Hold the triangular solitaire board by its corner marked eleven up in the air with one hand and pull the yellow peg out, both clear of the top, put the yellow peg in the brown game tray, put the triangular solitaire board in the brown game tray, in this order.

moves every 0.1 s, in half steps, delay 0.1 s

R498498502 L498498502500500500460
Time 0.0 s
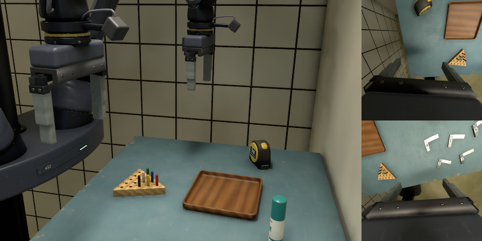C518 R459545382500600500460500408110e385469402 L513552485500600500460500408110e456470535

R500502510500502500500 L496500500496500500460
R505508524500506500500 L492500498490498500460
R509518544500510500500 L488502494482496502460
R516526566500514500500 L482502492476496505460
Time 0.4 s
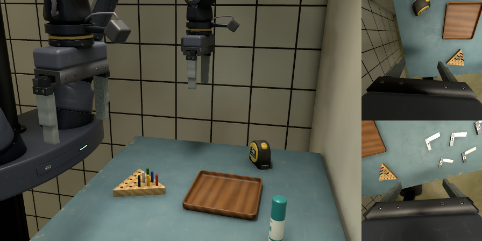C518 R460547386500600500456500410110e386469403 L512552484499600493462493408071e455470537

R520536580500518500500 L478504491470496507468
R520540584500520500500 L476506491466494507500
R520546586500522500500 L476506489464494507500
R520550586500522498500 L476506489464494507500
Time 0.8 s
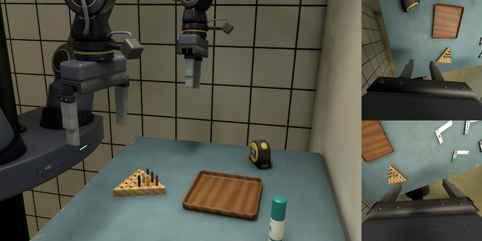C518 R464555402499600500445499416110e390469404 L507553482496596473465473410039e452469542

R520556582500522498500 L476506489464496507500
R520560580500524500500 L476506489464496509500
R518564574500524500500 L476506491466496509500
R518568572502522498500 L476506491466494509500
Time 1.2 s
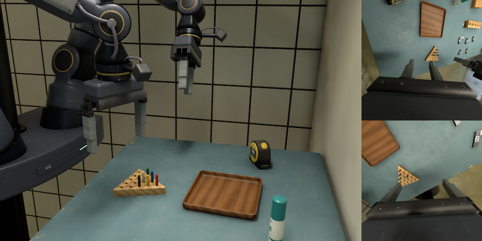C518 R469570421499600499430499429110e404471407 L502555479491583446471446421039e449469549

R514568564502520498500 L476506491466494509500
R511566554500520500500 L478506491468496509500
R509554540500516500500 L482504492474498507500
R507540528500510498500 L486504494482498504500
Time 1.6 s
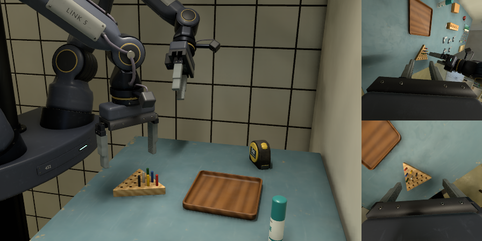C518 R472583432499600500421499438110e414474410 L498556477489570429477429433039e450470552

R502522516500506498500 L490500496490498502500
hold
R498500502 L498498500
R498500500
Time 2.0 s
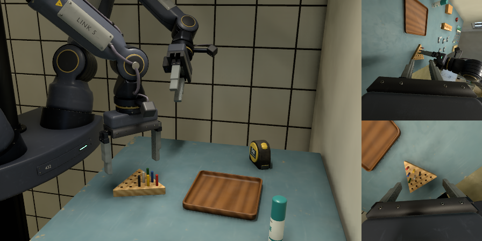C518 R473587435500600499419500442110e419476413 L497557477489565425479424438039e450471553

hold
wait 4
R496498500 L496498500
hold
L496498500
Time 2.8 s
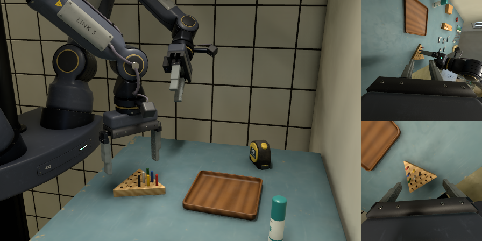C518 R473587435500600500419500442110e419476413 L497557477489565425479424438039e450471553

R498498498
hold
hold
R498508500
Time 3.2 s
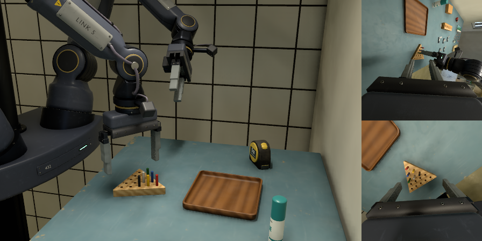C518 R473587435500600500419500441110e419476413 L497557477489565425479424438039e450470553

R498522502
R496542502502500500500
R496556500
R496554500
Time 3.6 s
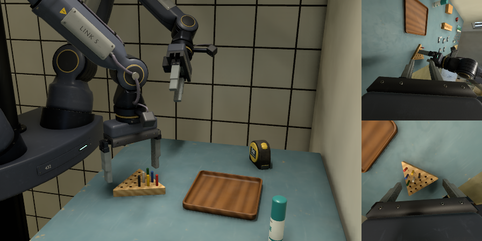C518 R472595435500600500419500441110e424479413 L497557477489565425479425438039e450470553

R498542500
R498526500e518514496
hold
hold
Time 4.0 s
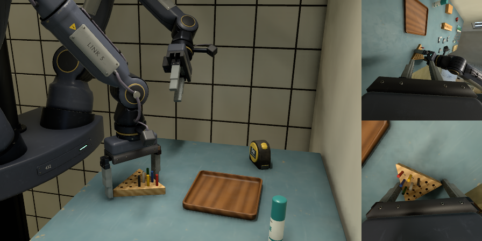C518 R472602435500600500419500441110e428482413 L497557477489565425479425438039e450470553

R498498500500500500460
R498498500500500500460
R500498500500500500460
R498498500500500500460
R498500500500500500490
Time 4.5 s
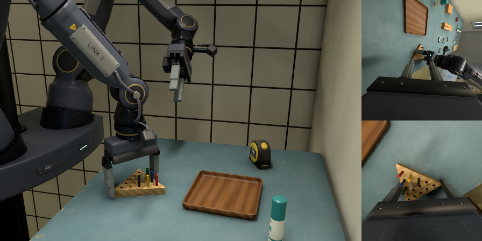C518 R473601435500600500419500441102e428482413 L497557477489565425479424438039e450470553

R498500500500500500490
R498500500500500500490
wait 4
R498482500 L494498498494500502500
R498460500500502500500 L490500496488500504500
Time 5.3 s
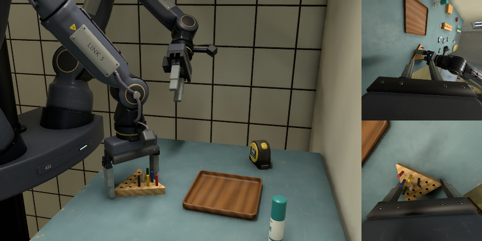C518 R472600435500600500419500441101e427482413 L497557477488564424480423439039e450471553

R500432502500504498500 L484502494480498505500
R502414508500506500500 L480502493474498507500
R504404516500514500500 L478502493470498509500
R507400524500522500500 L478506493466498511500
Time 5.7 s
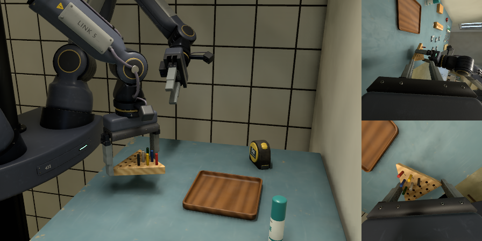C518 R473583437500600500415500447101e417475413 L493558475486548414485413454039e454473555

R511406534500524500500 L478508493466498511500
R513418542500522500500 L478508493466498509500
R513438540500518500500 L478508493466498511500
R511464530500512500500 L478510495468498511500
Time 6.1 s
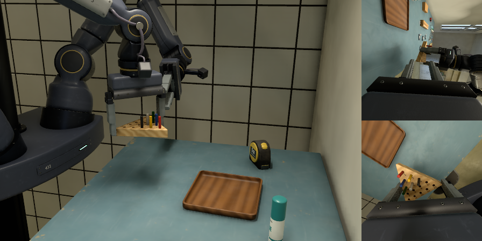C518 R476567444500600500408501460101e412471416 L489559474485527405491404474039e462478557

R506484518500506500500 L478512495468498511500
L480510497472498509500
L484508496478500507500
L488504498486500504500
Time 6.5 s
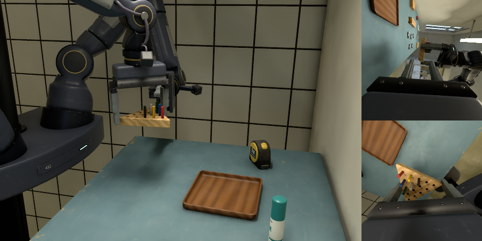C518 R477564447500600500407500463101e412471419 L485562473485505401499400495039e473488560

L494502498492500502500
hold
L498498500
hold
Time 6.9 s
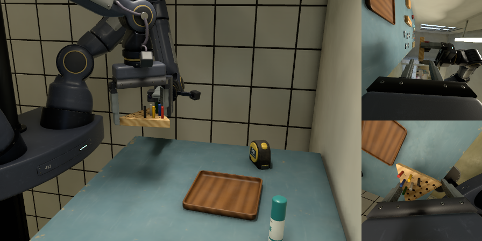C518 R477564447500600500407500463101e412471419 L485562473485499401500400501039e477493562

L496498496
L494500482
L491500468502500500500
L489500452
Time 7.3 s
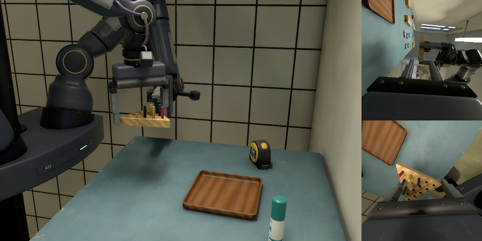C518 R477564447500600500407500463101e412471419 L484562470485500401500400500039e477493560

L489500442502500498500
L489500448
L491500462
L493498478
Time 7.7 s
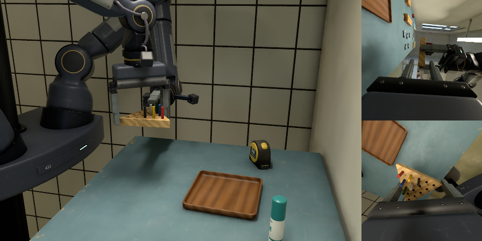C518 R477564447500600500407500463101e412471419 L482563460485501401499400499039e481494556

hold
hold
L498498502500500500460
hold
hold
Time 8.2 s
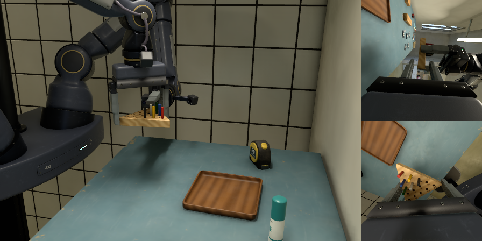C518 R477564447500600500407500463101e412471419 L482563458485501401499400499039e481495555

hold
hold
hold
L498498498
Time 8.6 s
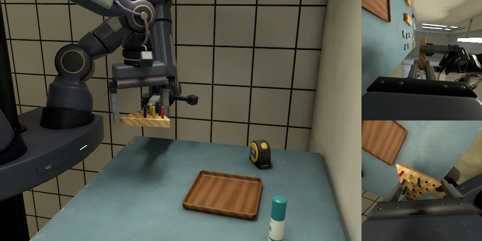C518 R477564447500600500407500463101e412471419 L482563458485501401500400499017e481495555

hold
hold
hold
R496500500498500500510
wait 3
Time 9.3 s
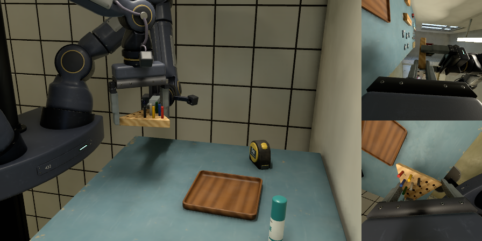C518 R477564447500600500407500464110e412471419 L482563458485501401499400499017e482495555

hold
hold
R500496498504502500500
R500490498510504500500
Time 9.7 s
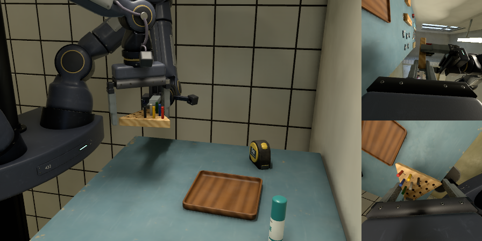C518 R477564447500600500407500464110e412471419 L482563458485501401499400499017e481495555

R500484496518504502500
R502478496526506503500
R504472494532508503500
R504468494536510503500
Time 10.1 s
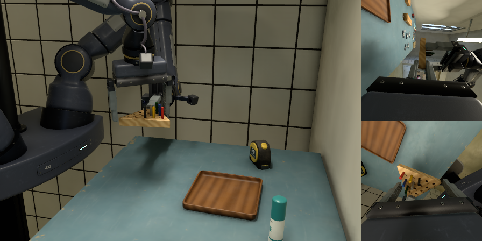C518 R478560446499598518405505469110e410471413 L482563458485501401500400499017e481495555

R502468494538510505500
R504468494538510505500
R504468492538510503460
R504468492538510503460
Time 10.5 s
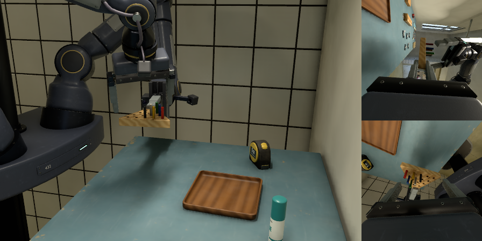C518 R479554445498591542403508477110e408473407 L482563458485501401499400499017e481495555

R502472490536508503460
R504478488538508503500e501522460
R504484484538510505500
R503492480538510505460
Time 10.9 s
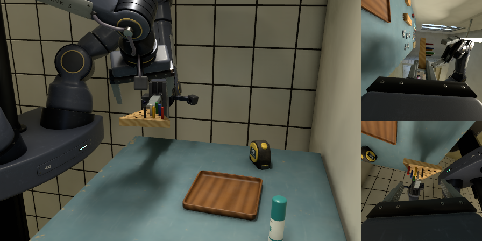C518 R480548442500573568401511488085e407477398 L482563458485501401499400499017e481495555

R503498480538510503460
R501502478536508503460
R503502476536510503460
R503500474538510505460
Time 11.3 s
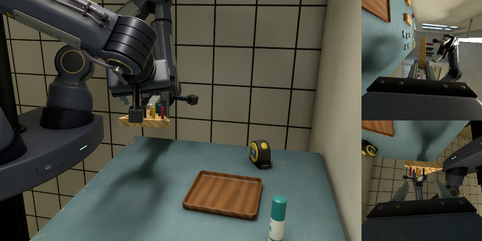C518 R481548437503555584401511496066e408482392 L482563458485501401499400499017e481495555

R503502476538510505460
R503506480538508503466
R504508488538508503500
R502510496536510503500
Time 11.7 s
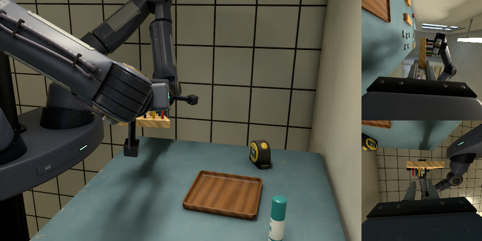C518 R482549433508529595400507506022e410490383 L482563458485501401499400499017e481495555

R502514506536510505500
R502516516534510503500
R505516524526506503500
R503512530514504502500
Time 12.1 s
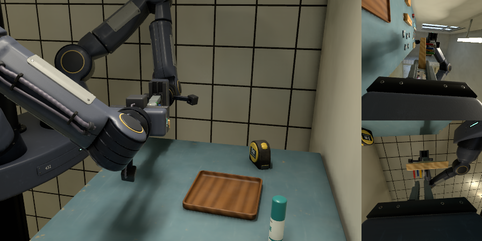C518 R484553435514503599401501514011e414502375 L482563458485501401499400499017e481495555

R503506530
R500502518502500500500
R498500506
hold
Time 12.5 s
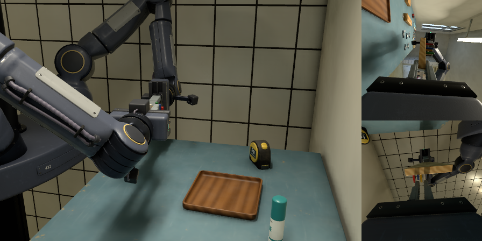C518 R484554439515500599401500515011e416504375 L482563458485501401499400499017e481495555

hold
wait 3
R500500506
R502502510502502500500
R502502512
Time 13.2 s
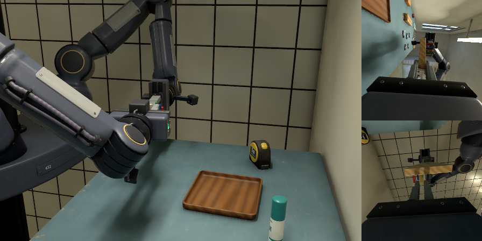C518 R484554439515500599401500515011e416504375 L482563458485501401499400499017e481495555

R500500512
R500500514
R500500512
hold
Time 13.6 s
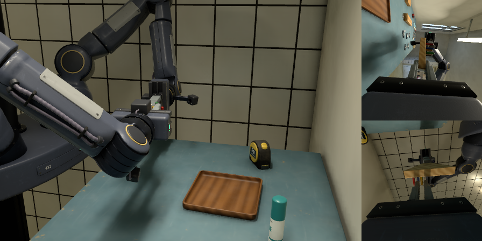C518 R485555442516499599401500516011e417504375 L482563458485501401499400499017e481495555

R498498504
R498498502500500500489
hold
hold
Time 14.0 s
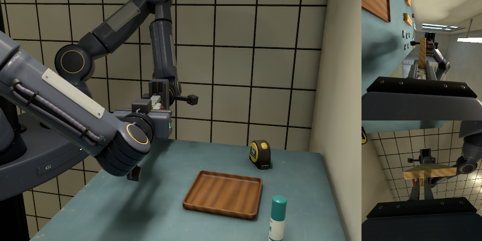C518 R485555443516499599401500516011e417504376 L482563458485501401499400499017e481495555

hold
hold
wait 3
R498492500
R498484500
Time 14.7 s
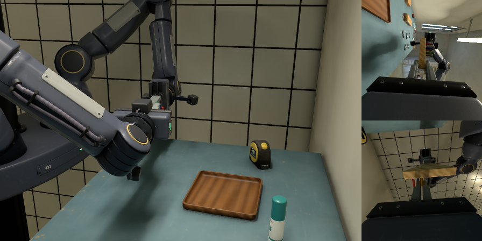C518 R485555443516499599401500516005e417504376 L482563458485501401499400499017e481495555

R498478500
R498476500
R498472500
R498472500
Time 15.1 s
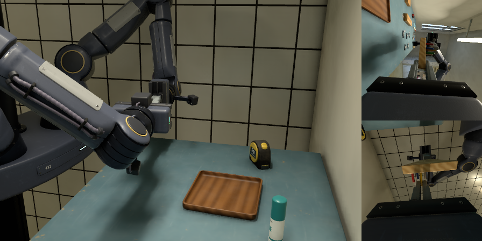C518 R485550443516499599401500516005e415501377 L482563458485501401499400499017e481495555

R498482502
hold
R498498500
hold
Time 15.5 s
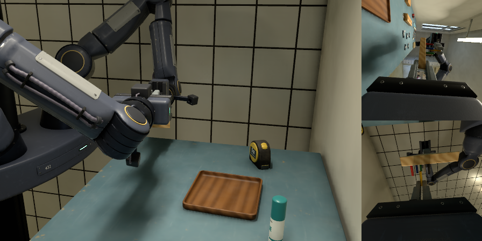C518 R485547443516499599401500516005e414500377 L482563458485501401499400499017e481495555

hold
R496500492494500500500
R495502480486500502500
R497506468478502505500
R499510458472502507500
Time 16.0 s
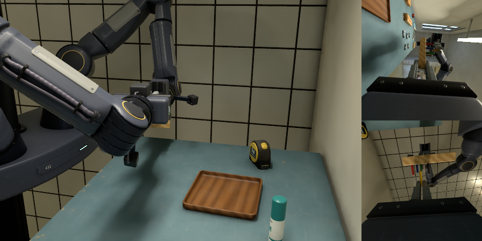C518 R485547440516506599401500516005e413498378 L482563458485501401499400499017e481495555

R507514460468502507500
R517520464464502509500
R529524473464502509500
R539526479464504507500
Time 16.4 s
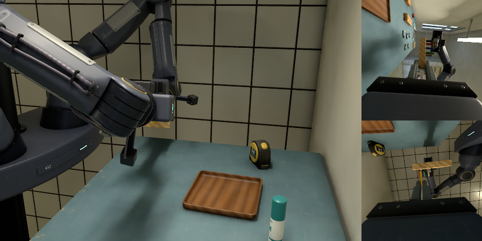C518 R489552431516533593402498518005e413491383 L482563458485501401499400499017e481495555

R548528487464504507500
R552528491462504509500
R554530493462502509500
R554528493464502507500
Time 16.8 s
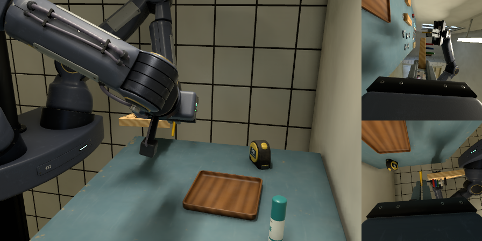C518 R500558428515558580402497521005e421491390 L482563458485501401499400499017e481495555

R554530491464504507500
R552530491464504507500
R550532491464504507500
R548534491464504507500
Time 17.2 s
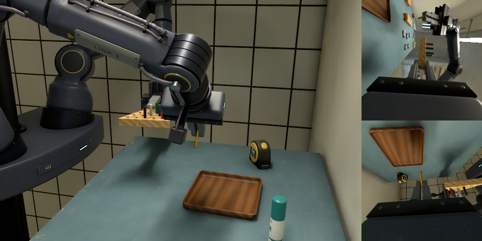C518 R510564426513576564403497523005e428492397 L482563458485501401499400499017e481495555

R546538489464502507500
R542540489464502507500
R538546489464504507500
R534548489464504507500
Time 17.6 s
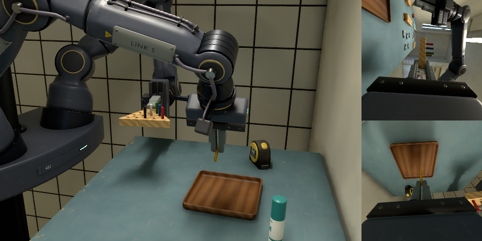C518 R520573424509590542403498526005e439496407 L482563458485501401499400499017e481495555

R532550489464502509500
R530552489464502509500
R530550489464502507500
R526542491468502505500
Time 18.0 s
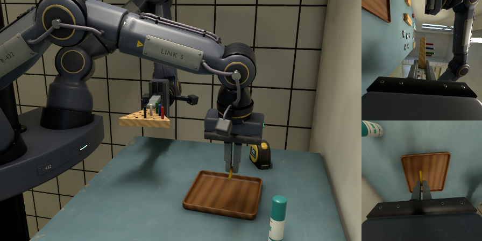C518 R528584421503599516404499528005e449504418 L482563458485501401500400499017e481495555

R518532494476502505500
R512522494484502502500
R504510496
R500502500498500500500
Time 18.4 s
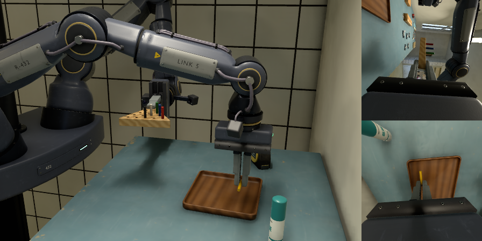C518 R532591420501600500404500529005e455513426 L482563458485501401500400499017e481495555

hold
hold
hold
R496514498
R496530496
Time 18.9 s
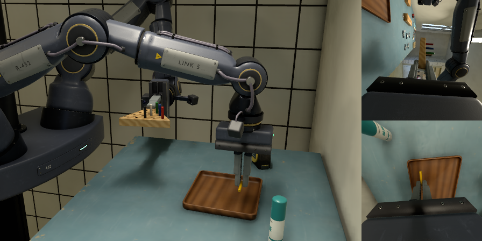C518 R532591420501600500404501529005e456514427 L482563458485501401499400499017e481495555

R496536496
R496532498
R496526498498502498500
R496522498
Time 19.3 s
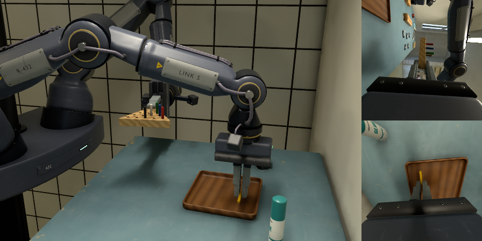C518 R532598420500600500404500529005e457516427 L482563458485501401500400499017e481495555

R498512500500500500500
hold
hold
hold
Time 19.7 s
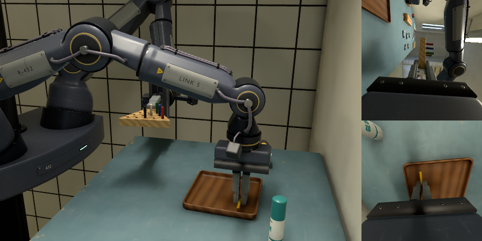C518 R532601420501600500405501530005e457518427 L482563458485501401500400499017e481495555

R496498500500500500513
hold
hold
hold
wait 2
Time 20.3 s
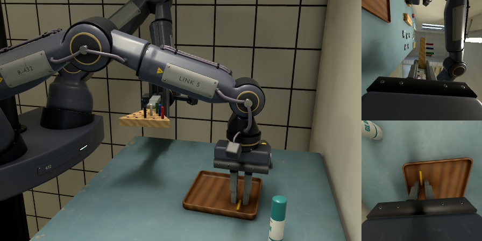C518 R532601420500600500405501530018e457518427 L482563458485501401500400499017e481495555

hold
hold
R498480498
R496458500500498500540
R486432506500494500540
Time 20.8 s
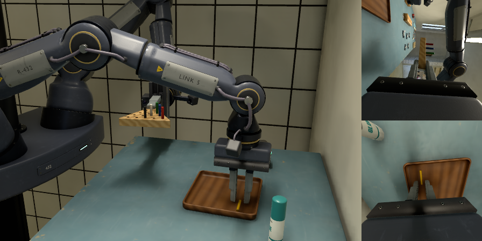C518 R532599420500600500404501530018e457517427 L482563458485501401500400499017e481495555

R474416513500490500540
R458406519500484500540
R447406523500478500540
R443408525500474500540
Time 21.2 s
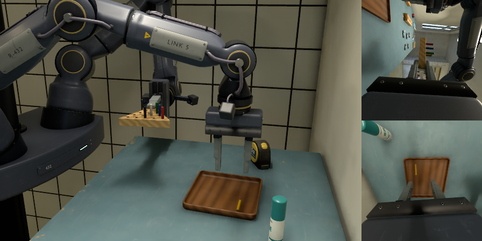C518 R524578424501600500402501518062e448499428 L482563458485501401499400499017e481495555

R443408525502474500540
R441410528502474502534
R437414530500474502500e440442494
R425422536500472500500
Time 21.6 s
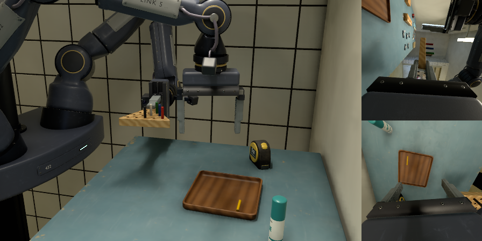C518 R513561429501600500400501501110e438487428 L482563458485501401500400499017e481495555

R417438540500472500500
R409458542500472502500
R403474546500472502500
R405490546502474502500
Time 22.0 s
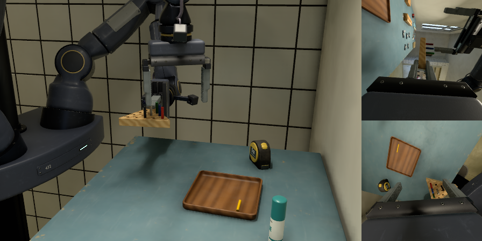C518 R495550438501600500402501480110e421474426 L482563458485501401499400499017e481495555

R411498542502478502500
R431500532500484500500
R455500521500490500500
R476500511500494502500
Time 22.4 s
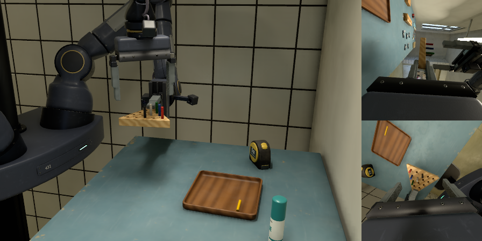C518 R479549446501600501406501466110e407467425 L482563458485501401499400499017e481495555

hold
R496498500
hold
hold
hold
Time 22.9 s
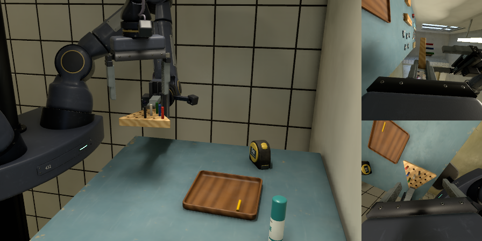C518 R477549447500600501407500464110e405467425 L482563458485501401500400499017e481495555

hold
R498516500
R498532500502500500500
R498548500
R498556500502498498500
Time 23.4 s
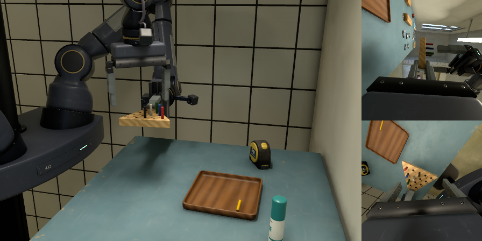C518 R477556447500600502407500464110e407467425 L482563458485501401499400499017e481495555

R498552500
R498538500
R498518500
hold
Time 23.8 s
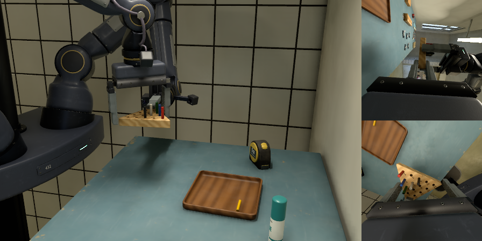C518 R477564447500600502407501463110e410468425 L482563458485501401499400499017e481495555

hold
R498498500500500500460
R498498500500500500460
R498500500500500500460
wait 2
R496498500500500500490
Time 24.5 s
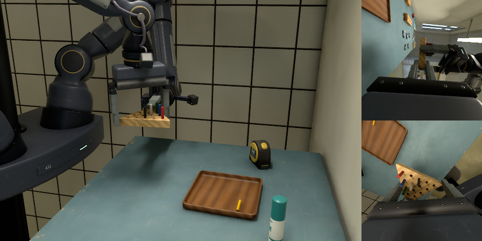C518 R477564447500600502407501463102e410469425 L482563458485501401499400499017e481495555

R496498500500500500490
R498498500500500500490
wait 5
L498498500500500500522
hold
hold
hold
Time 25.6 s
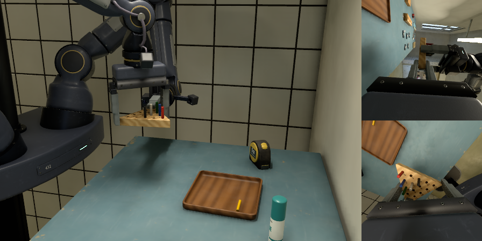C518 R477564447500600502407501463102e411469426 L482563458485501401500400499017e481495555

hold
hold
hold
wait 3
R514502492500496500500 L500500516
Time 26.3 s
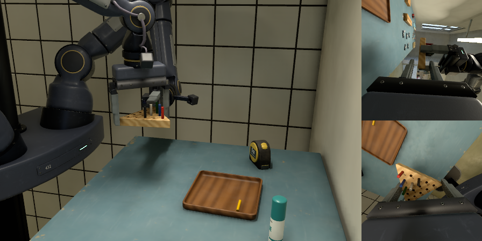C518 R477564447500600502407501463102e411469426 L482562458485501401500400499039e481495555

R536506483500490500500 L503500536
R561514474500482500500 L507498558
R579520468500474498500 L510496570
R589530462498470498500 L508498562
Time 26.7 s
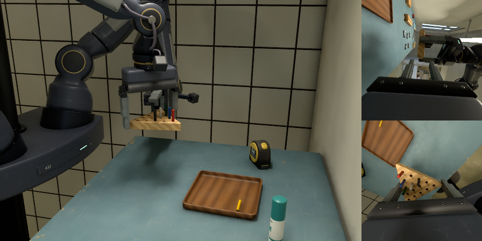C518 R485566444500600502410501456102e417472425 L483562465485501401500400499039e479493559

R593538460498470498500 L503498542
R589548462500470498500 L501498520
R583558464500468498500
R573564468498470498500 L498500500
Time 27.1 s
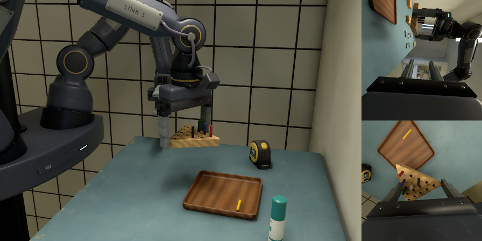C518 R505574436499600501422500437102e434484424 L485562475485501401500400499039e475491562

R563566474498472498500
R546554481500478496500
R528538485500484498500
R512518494
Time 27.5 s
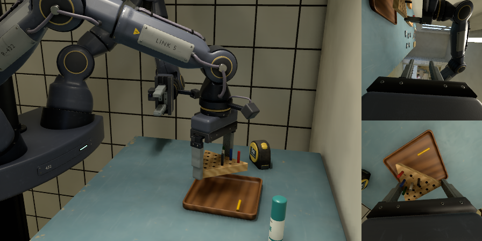C518 R519588430499600501437500423102e447499422 L485563476485501401500400499039e475492563

hold
R498498500500500498500
hold
hold
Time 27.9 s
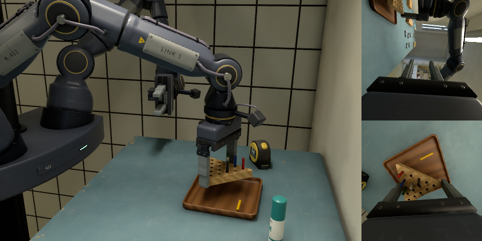C518 R520591429500600500439500421102e448501422 L485563476485501401500400499039e475492563

hold
R498514500500498502500
R496530502502498502500
R496534500502498502500
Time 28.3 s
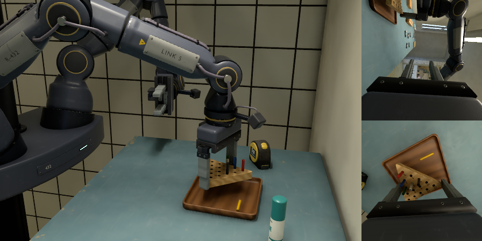C518 R520594430499600501440500420102e449503422 L485563475485501401500400499039e475492562

R496528500
R498526500
R498522498
R498512498
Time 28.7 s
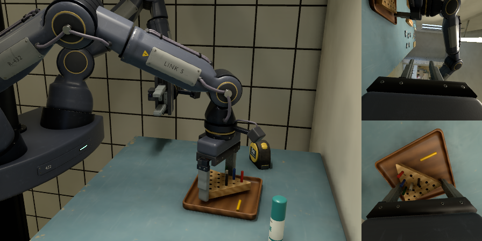C518 R520600430499600501440500420102e451506422 L485563475485501401500400499039e475492562

hold
hold
R498498500500500500510
hold
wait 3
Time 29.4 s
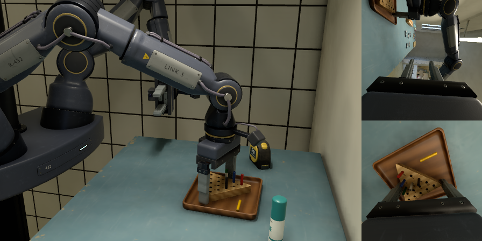C518 R520601430499600501440500420104e451506422 L485563475485501401500400499039e475492562

hold
R496496498
R496484498
R498468500
R498448500
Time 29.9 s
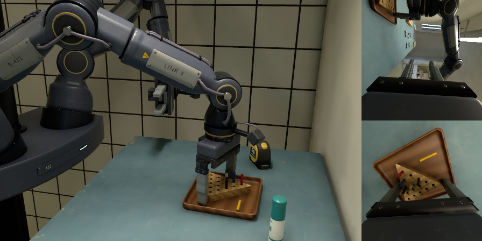C518 R520599429499600501440500420110e451506422 L485563475485501401500400499039e475492562

R496432500
R488418500
R482414500
R478418501
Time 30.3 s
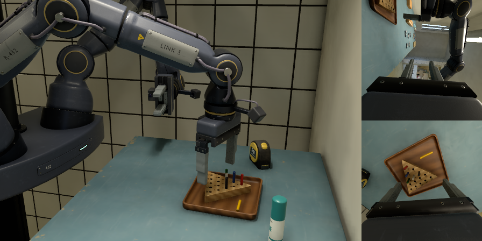C518 R519586430499600501440500420110e447499422 L485563475485501401500400499039e475492562

R476424501
R480444501
R486464500
R492482498
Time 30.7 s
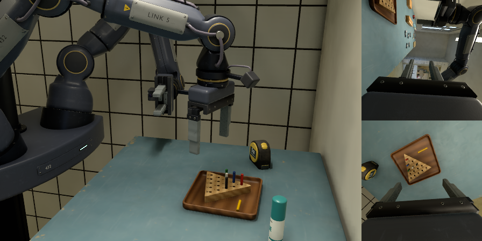C518 R515570430499600501440500420110e440490422 L485563475485501401500400499039e475492562

R496492498
hold
hold
R498500500
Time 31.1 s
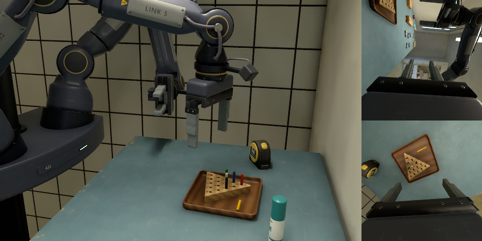C518 R515568430499600501440500420110e439490422 L485563475485501401500400499039e475492562

hold
hold
hold
hold
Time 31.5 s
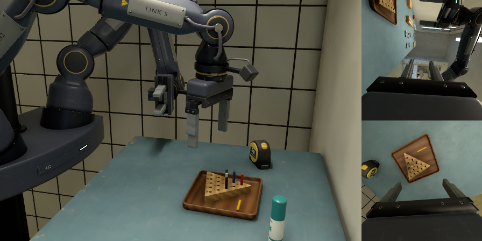C518 R515568430498600501440500420110e440490422 L485563475485501401500400499039e475492562

hold
hold
hold
hold
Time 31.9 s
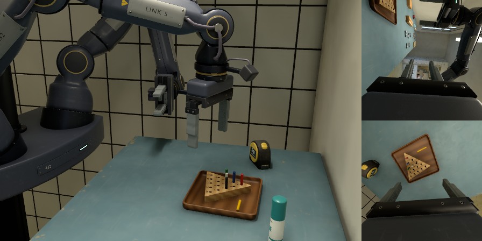C518 R515568430498600501440500420110e440490422 L485563475485501401500400499039e475492562

done
